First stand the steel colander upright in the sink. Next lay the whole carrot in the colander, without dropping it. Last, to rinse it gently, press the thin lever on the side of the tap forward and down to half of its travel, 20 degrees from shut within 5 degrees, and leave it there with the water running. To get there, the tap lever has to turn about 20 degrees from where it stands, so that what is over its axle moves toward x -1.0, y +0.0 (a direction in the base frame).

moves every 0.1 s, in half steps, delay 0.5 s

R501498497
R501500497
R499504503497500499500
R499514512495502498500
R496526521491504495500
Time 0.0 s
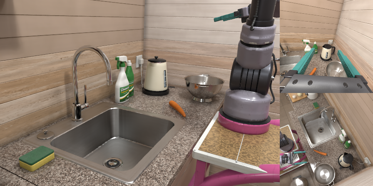C518 R597505548432526568570496571080e592444432

R495538528488504492500e516494521
R494548536485506491500e521494528
R493558543483508490500e522494536
R491568548481510487500e523494542
R487574550478510486500
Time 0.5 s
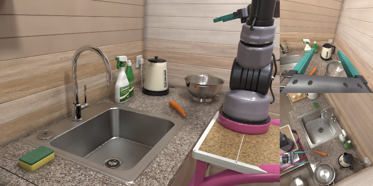C518 R597508550433530568571498571080e592444434

R485580550478512484500
R483586551479516483500
R481588550479518481500
R479588546478518479500
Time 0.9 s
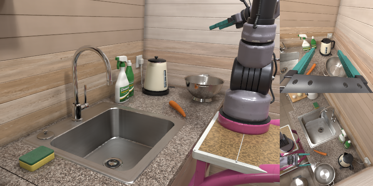C518 R595519558438541567574501568080e597442442

R475586542480520478500
R474586535484520479500
R474582529486520478500
R473576523488520477500
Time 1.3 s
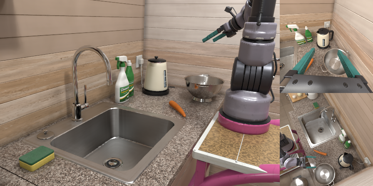C518 R592537569450558564580502560080e601442455

R471568517490520476500
R472562510490520478500
R471554504493518479500
R473546499497514479500
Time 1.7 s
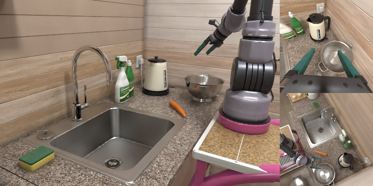C518 R587556579469573560587497549080e604443471

R472538497498512481500e485516550
R476530495499512483500e488516547
R480524494500510485500e486516539
R483520492501506487500e486514532
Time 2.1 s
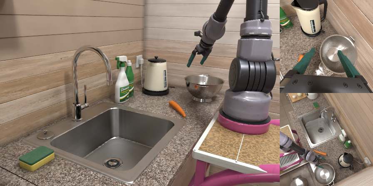C518 R580571583490582557592486537080e601446485

R486514493502506490500e489510525
R490508493501504493500
R493502494500502496500
hold
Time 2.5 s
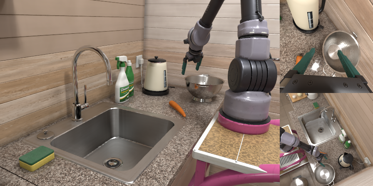C518 R575579582506583556592474529080e598449494

hold
hold
hold
hold
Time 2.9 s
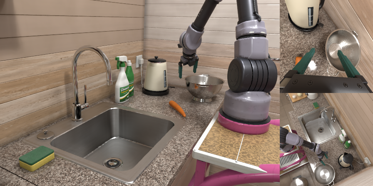C518 R572582582513582556591468525080e596451498

R500496496
R501494493
hold
hold
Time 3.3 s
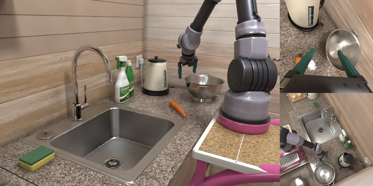C518 R572582582514582556591467525080e596451498

hold
R503514507500500500468
R506530519
R511548530
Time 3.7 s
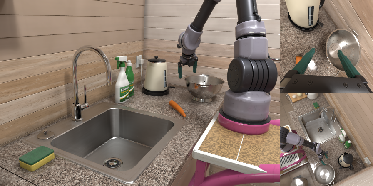C518 R572582581514582556591467525080e596451498

R513554534
R513554534e510540568
R510546528
R509534520
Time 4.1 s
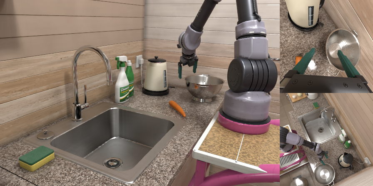C518 R573584582514582556591467525080e595453502

R504520514
R502506505
R502500499
R501498497
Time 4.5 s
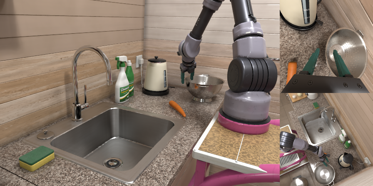C518 R575597590514582556591468525048e597461515

hold
R501498497500500500460
R501496497500500500460
R501496497500500500460
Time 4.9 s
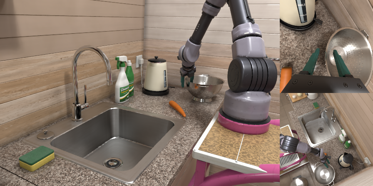C518 R576600593514582556591467525048e597463519

hold
R499498498500500500467
hold
hold
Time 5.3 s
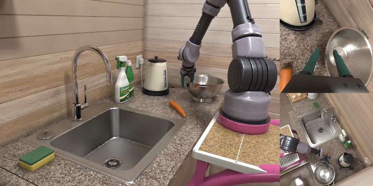C518 R576600593514582556591467525048e597463519

hold
hold
hold
R498494496
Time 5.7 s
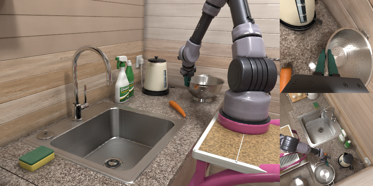C518 R576600593514582556591467525008e597463519

R497482493
R493466490
R482456479
R467454464503498497500
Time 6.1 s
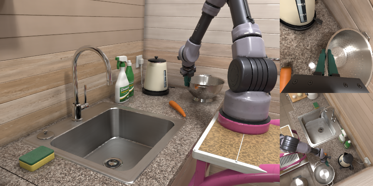C518 R576600593514582555591467526007e597463519

R451456449503496497500
R439462437501494497500e478476455
R428470427
R423474420502494499500
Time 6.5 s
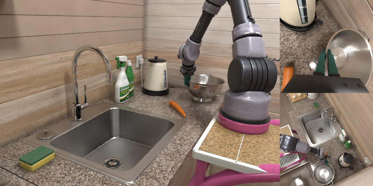C518 R574595591513582555592469525007e596460514

R418476418502492499500
R420478417
R418478418501494497500e471492469
R420478417501494497500
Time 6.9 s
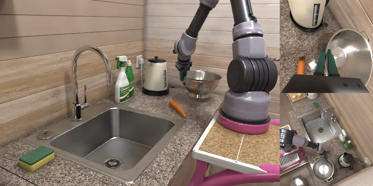C518 R561588578512582556591468527007e591454504

R424482418501494497500
R424486413500492500500
R431492408500490500500
R438498405501490497500e467502484
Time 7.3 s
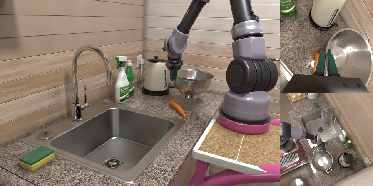C518 R546584563510582557590468530007e584451495

R442506403501488497500e464506492
R445510400501488497500
R449512398502488499500
R450514395502486499500
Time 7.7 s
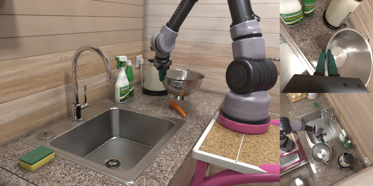C518 R530581545507582557588469535007e578450489

R451516395499486498500e448516490
R450516397499488498500e443520495
R446516402501488497500e437524491
R443520405501486497500e429530488
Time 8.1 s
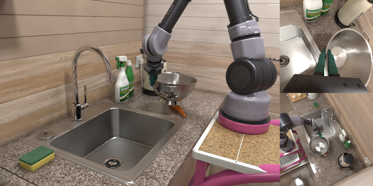C518 R517583525503582557585468542007e570451486

R435526413501486497500e422538491
R430532421500488500500e417544491
R422538432500488500500e414552492
R418542438502488499500e413560490
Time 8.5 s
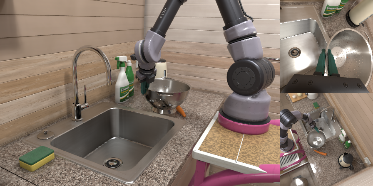C518 R507587503497582557581469549007e558455483

R413546442501488497500
R412546445501488497500
R414548448502488499500
R419550450502488499500e429572483
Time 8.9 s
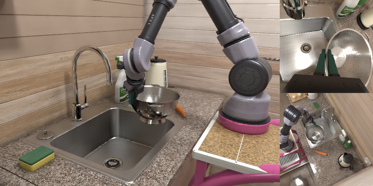C518 R492594486492582557576468557007e541464482

R429558459502490499500
R441568471501492497500
R456572480
R469570490500496500500e456568495
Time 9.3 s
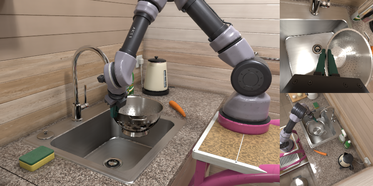C518 R471606472486582556570468564007e524478478

R482562499502498499500e465558500
R493550505e474548501
R499526503e486526498
Re495508498
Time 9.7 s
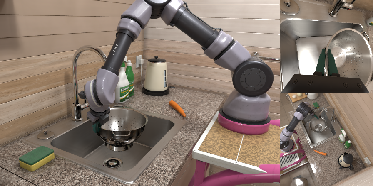C518 R458621465484582555566468568007e511494475

hold
hold
hold
hold
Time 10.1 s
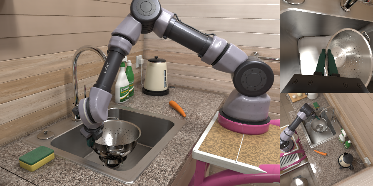C518 R455632465483582555566468568007e506504475

R503496503
R503496503503500497500
hold
hold
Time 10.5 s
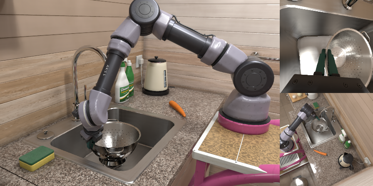C518 R455632465483582555566468568007e506503475

hold
R502512499
R500528500
R501536502
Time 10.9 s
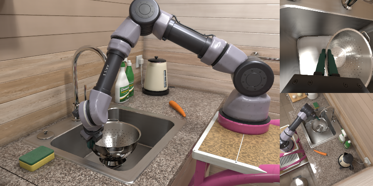C518 R455632466483582555565467568007e506504475

R500534500
R502526499
R502514499
hold
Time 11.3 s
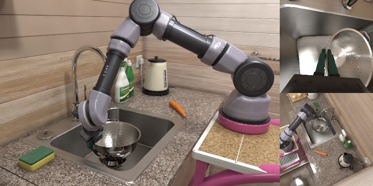C518 R455635466483582555566468568007e504506475

R502498499
hold
hold
R502500499501500502540
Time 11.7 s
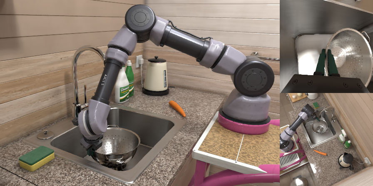C518 R454642466483582555566467568007e502511474

hold
hold
hold
R503498501
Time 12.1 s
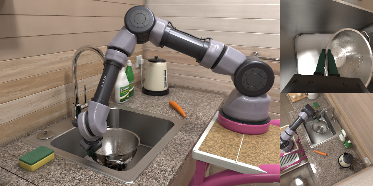C518 R454642466484582555565467568007e502511474

hold
hold
hold
R504490494e502496505
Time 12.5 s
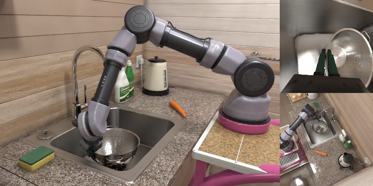C518 R454642466484582555565467568025e502511474

R506474484
R513456475
R519442470498502501500
R532430473496506500500e528440494
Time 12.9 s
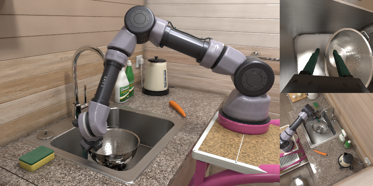C518 R454642466483582555566467568047e502511473

R542420477496508500500e537432499
R553414481495510498500e545424502
R561414489493512499500e553420507
R567412494493514499500e564416511
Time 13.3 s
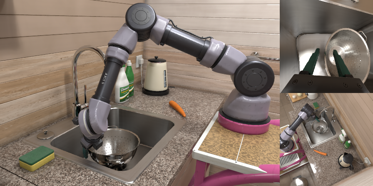C518 R457635462483582555566468568047e505505472

R569412498490516498500e570416511
R569414502490516498500e576420513
R568420511490516498500e579426515
R567432523492516497500e581434519
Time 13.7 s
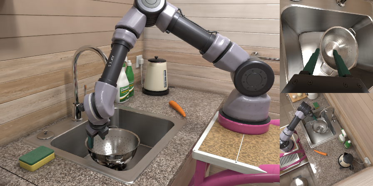C518 R467617458487584552570470565047e514489472

R565446539493516499500e579444524
R562460556491516500500e579452531
R558474573491516500500e576460534
R557484584491516500500e573468536
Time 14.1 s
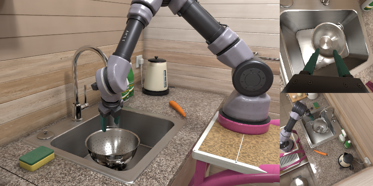C518 R479602458492587548576474560047e530471475

R556490591491514500500e571472537
R555492594491514500500e570476535
R555492594492514501500e568480529
R556494593494514501500e566482526
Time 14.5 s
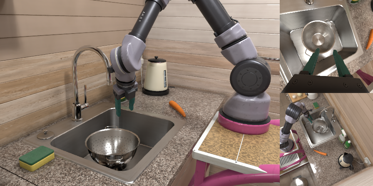C518 R493592468498590543582477552047e547461481

R556496591494514501500e561486524
R558500588494514501500e556490523
R562502586494512501500e554492524
R565508583494510501500
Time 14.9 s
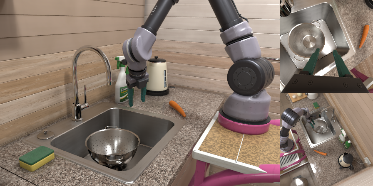C518 R504590487502593537587481545047e562455488

R570514580494508501500
R571518578496508502500
R575520576496508502500e542504530
R574520572496508502500e543508533
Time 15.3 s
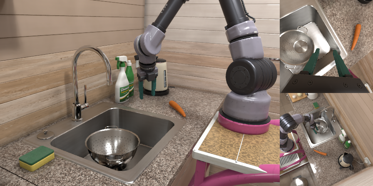C518 R516590507504595532592483537047e574453493

R576522574498508501500e544510535
R570520570498506501500
R563518564498506501500
R554514553498504501500
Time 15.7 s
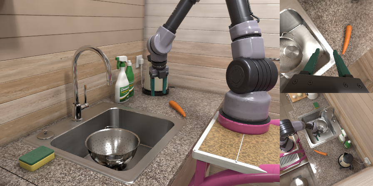C518 R531593525506596527594486531047e584453499

R545510542498504501500
R529506526
R514502511500502500500
hold
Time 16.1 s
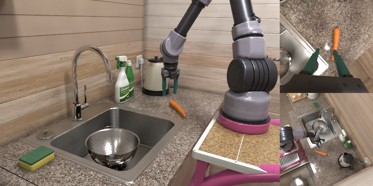C518 R546598540506597524595487527047e592456506

hold
hold
hold
hold
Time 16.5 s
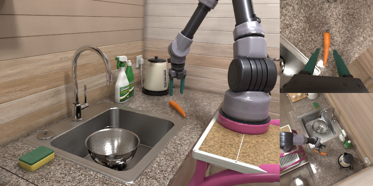C518 R554601549506597523596488525047e596457510

R498496495
hold
R498498495
hold
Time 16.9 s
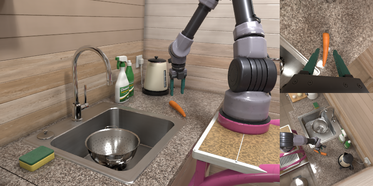C518 R554601549506597523596488525047e596457510

hold
R504514498
R505534498500498500500e492520532
R506552499e485532546
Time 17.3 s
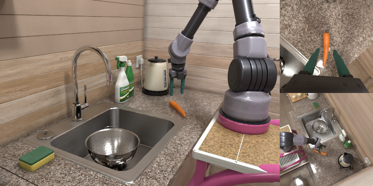C518 R553601548506597523596488525047e596457509

R509560500e479536551
R508560499500498500500e478538549
R507550497e482536543
R505536498
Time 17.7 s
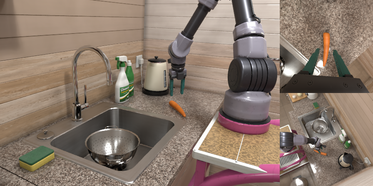C518 R554603548506597523596488525047e595459513

R504524498
R504510498
hold
hold
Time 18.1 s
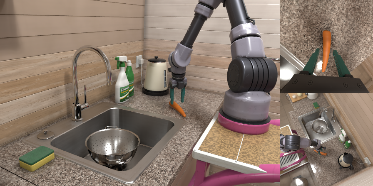C518 R555617549506597522596488526047e591467523

hold
hold
hold
hold
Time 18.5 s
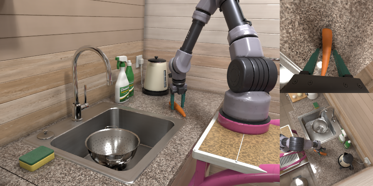C518 R556621549506597522596488526047e590469526

hold
R502498499500500500460
R502498499500500500460
R501498497502500499460
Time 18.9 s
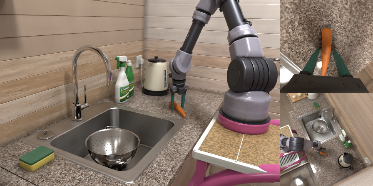C518 R556621549506597522596488526047e590469525

hold
R500496496500500500470
R501498497
R497490497
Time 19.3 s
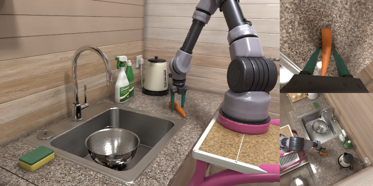C518 R556621549506597522596488526047e590469526

R492476492499498503500
R482466484497496503500
R468462472496494506500
R449464459492492508500e505482476
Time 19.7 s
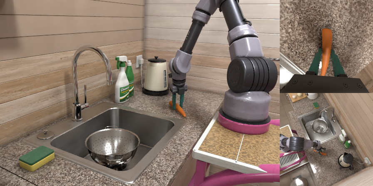C518 R556621549507597523596487526030e589469526

R434468448491490510500e503488483
R419474440488488512500e498496495
R410480430486486513500e492502501
R409488427484484514500e486512513
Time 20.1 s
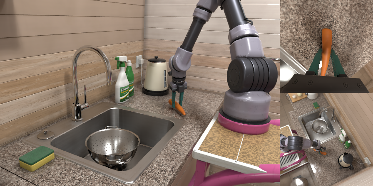C518 R553616547504598521595490528030e590465520

R408496425485484515500e481520521
R410502424485486515500e475528528
R411508423484486514500
R413514422483484512500
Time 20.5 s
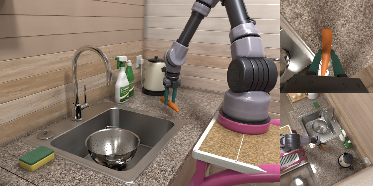C518 R538610536496599514593499536030e589464518

R413520422483484512500
R414526424482486514500
R417532425481486513500e445566544
R420538428483484512500e443576545
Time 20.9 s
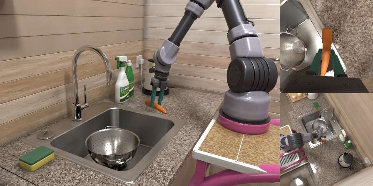C518 R517611518484599500588514546030e583469523

R421544430483484512500
R427544434483486512500
R435542441484488509500
R445536450488490507500
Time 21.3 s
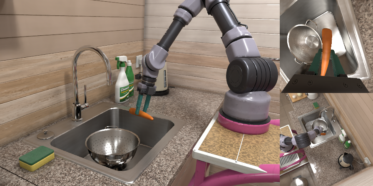C518 R501616504477597488581526552030e572480532

R455528458490492507500
R470516472493494505500
R487506486
hold
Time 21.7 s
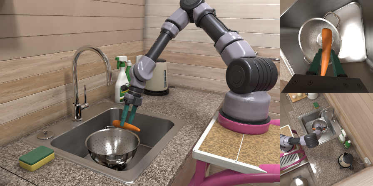C518 R485625490473592473573538557030e559498539

hold
hold
R499520503
R496544506e483534505
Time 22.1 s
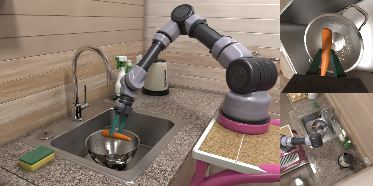C518 R476631483471589465568545558030e554507542

R498562505e474544505
R503566503e470540500
R507558501
R511542500
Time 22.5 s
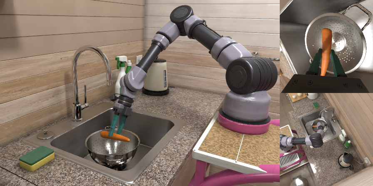C518 R476631483471589466568545558030e553508542

R510526498
R505514498
R504504498
hold
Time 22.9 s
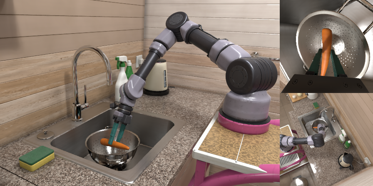C518 R476645484471589465568545558030e548516542

hold
R501498497500500500500
hold
hold
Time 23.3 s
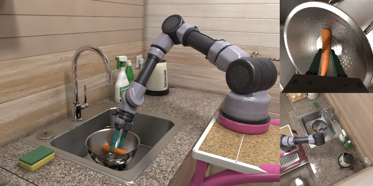C518 R477650484471589465568545558030e545517541

hold
hold
hold
hold
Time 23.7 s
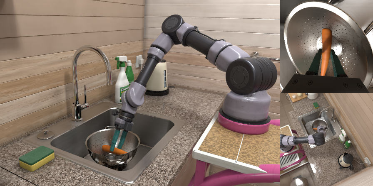C518 R477650484470589465568545558030e545517541

hold
R501498497500500500518
hold
hold
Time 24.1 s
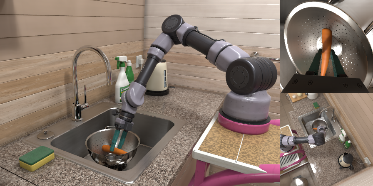C518 R477650484470589465568545558030e545517541

hold
hold
hold
R503494501
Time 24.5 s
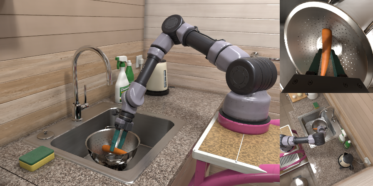C518 R477650484470589465568545558030e545517541

R508480508502500499500
R511462515502498499500
R508442518504494500500
R501428526507492501500
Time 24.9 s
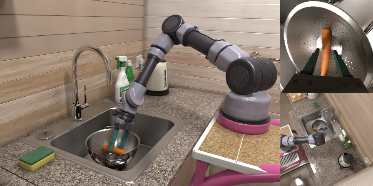C518 R477650484471589465568545558048e545517541

R487416530512488503500
R478410534517484503500
R466406537521478504500e527458492
R461410541524474505500
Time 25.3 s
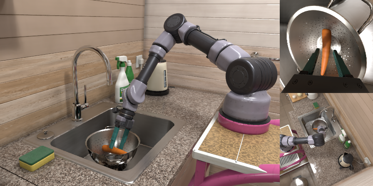C518 R479645487471589466568544559048e552514544

R462416552525474507500
R463422560526474508500
R469430568524472509500
R472434571525472511500e531490506
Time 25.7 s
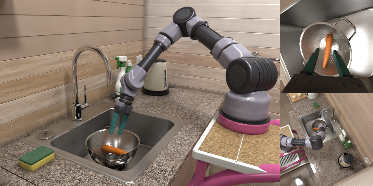C518 R474625495472592474558538572048e560504543

R469434568524472514500
R460434559524472516500
R450432544522472516500
R441432530522474516500
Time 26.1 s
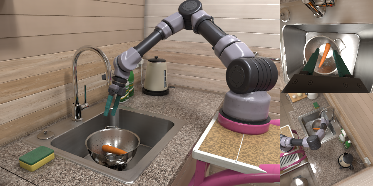C518 R466608508471595485540526588048e564498542

R437444515521476517500e487506499
R434458505518478516500
R437482501512482512500
R445500498509486509500
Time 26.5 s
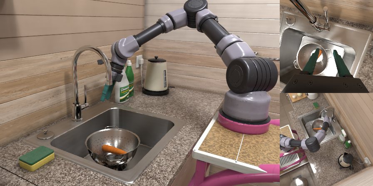C518 R460597520465593493521515596048e568497543

R456520500505492507500
R468528497504496505500
R479528496
R488520497
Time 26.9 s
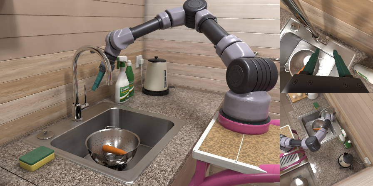C518 R444586523454589498502503600048e564499542

R495510498
hold
hold
R501496497500500500460
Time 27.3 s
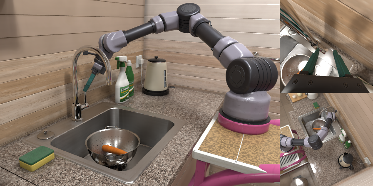C518 R437591523452588499497500600048e558505543

R501496497500500500460
R501496497500500500460
hold
R501498497500500500461
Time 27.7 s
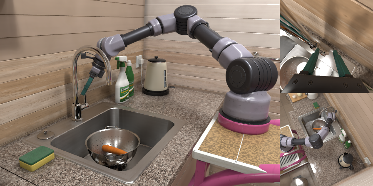C518 R436594523452587499498500600048e557506542

hold
R501498497
R503498497506500504500
R507498497511502510500e512482497
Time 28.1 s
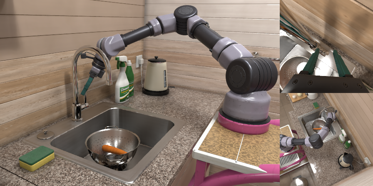C518 R436593523452588499498500600024e557506542

R512498497515502520500e519470494
R514498496519500524500e521460488
R517500495521500523500e517468490
R519502494523500523500e519494505
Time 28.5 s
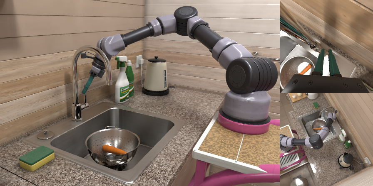C518 R436593523451587497498502600012e558506543

R519504494521500519500e519520518
R515504495518500516500e516532521
R510502498513502510500e507522512
R504500500e498504501
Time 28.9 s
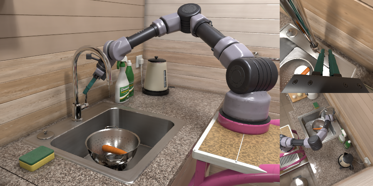C518 R438593522438578503499495600012e563502543

Re490492493
hold
hold
hold
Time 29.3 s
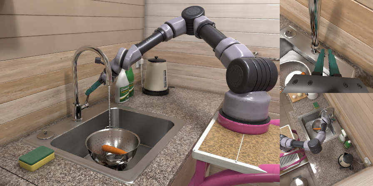C518 R441594520426566510500486599012e568509549

hold
hold
R502498504507502497536
hold
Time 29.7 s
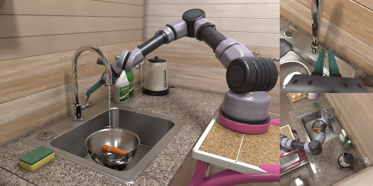C518 R441594520425566510500485599012e568509549

hold
hold
R501498497
hold
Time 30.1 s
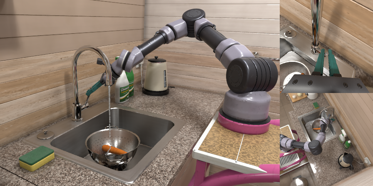C518 R441594520425566510500486599012e568509549

R507492495
R519480494
R535466491
R552456488498500496500
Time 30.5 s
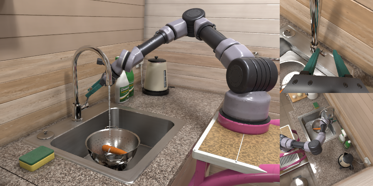C518 R441594521426566512501483599048e568508548

R563452485496500491500e549422472
R574450480494500485500e552402453
R580452478490500483500e552388434
R582452477488500479500e549384417
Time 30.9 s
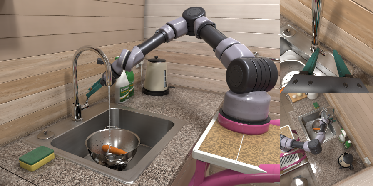C518 R444592520426566513501482598048e571504547

R575456478488500479500e546406425
R561464480489500481500e543444453
R542476486492500486500e533476481
R520488491e516494497
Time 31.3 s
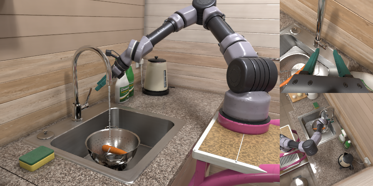C518 R458582518431572510500486599048e582485538

Re505500502
hold
hold
hold
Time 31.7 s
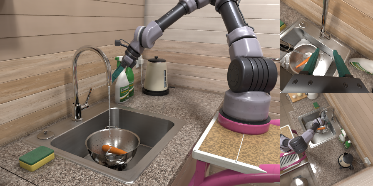C518 R472574514442581505499494600048e591471527

hold
hold
hold
R501498497
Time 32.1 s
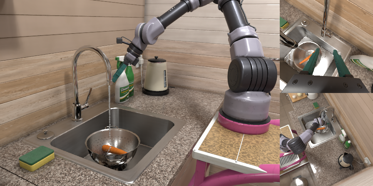C518 R474573513443582504498495600048e591471528

hold
hold
hold
hold
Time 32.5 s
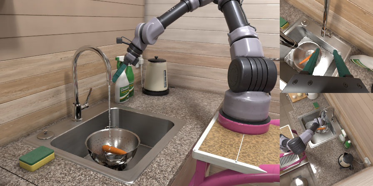C518 R474573514443582504498495600048e591471528

hold
hold
hold
hold
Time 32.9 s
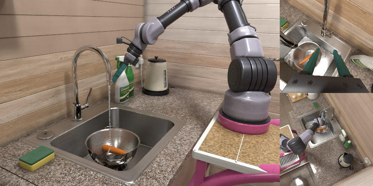C518 R474573514443582504498495600048e591471528

hold
hold
hold
hold
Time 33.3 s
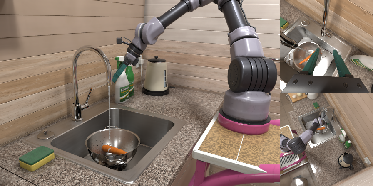C518 R474573514443582504498495600048e591471528

hold
hold
hold
hold
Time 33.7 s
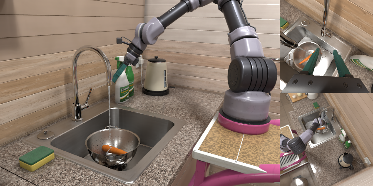C518 R474573514443582504498495600048e591471528

hold
hold
hold
hold
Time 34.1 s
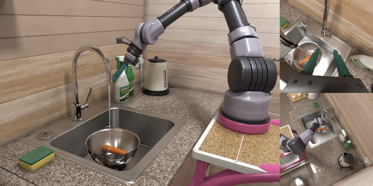C518 R474573514443582504498495600048e591471528

hold
hold
hold
hold
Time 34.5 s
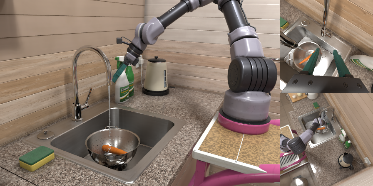C518 R474573514443582504498495600048e591471528

done
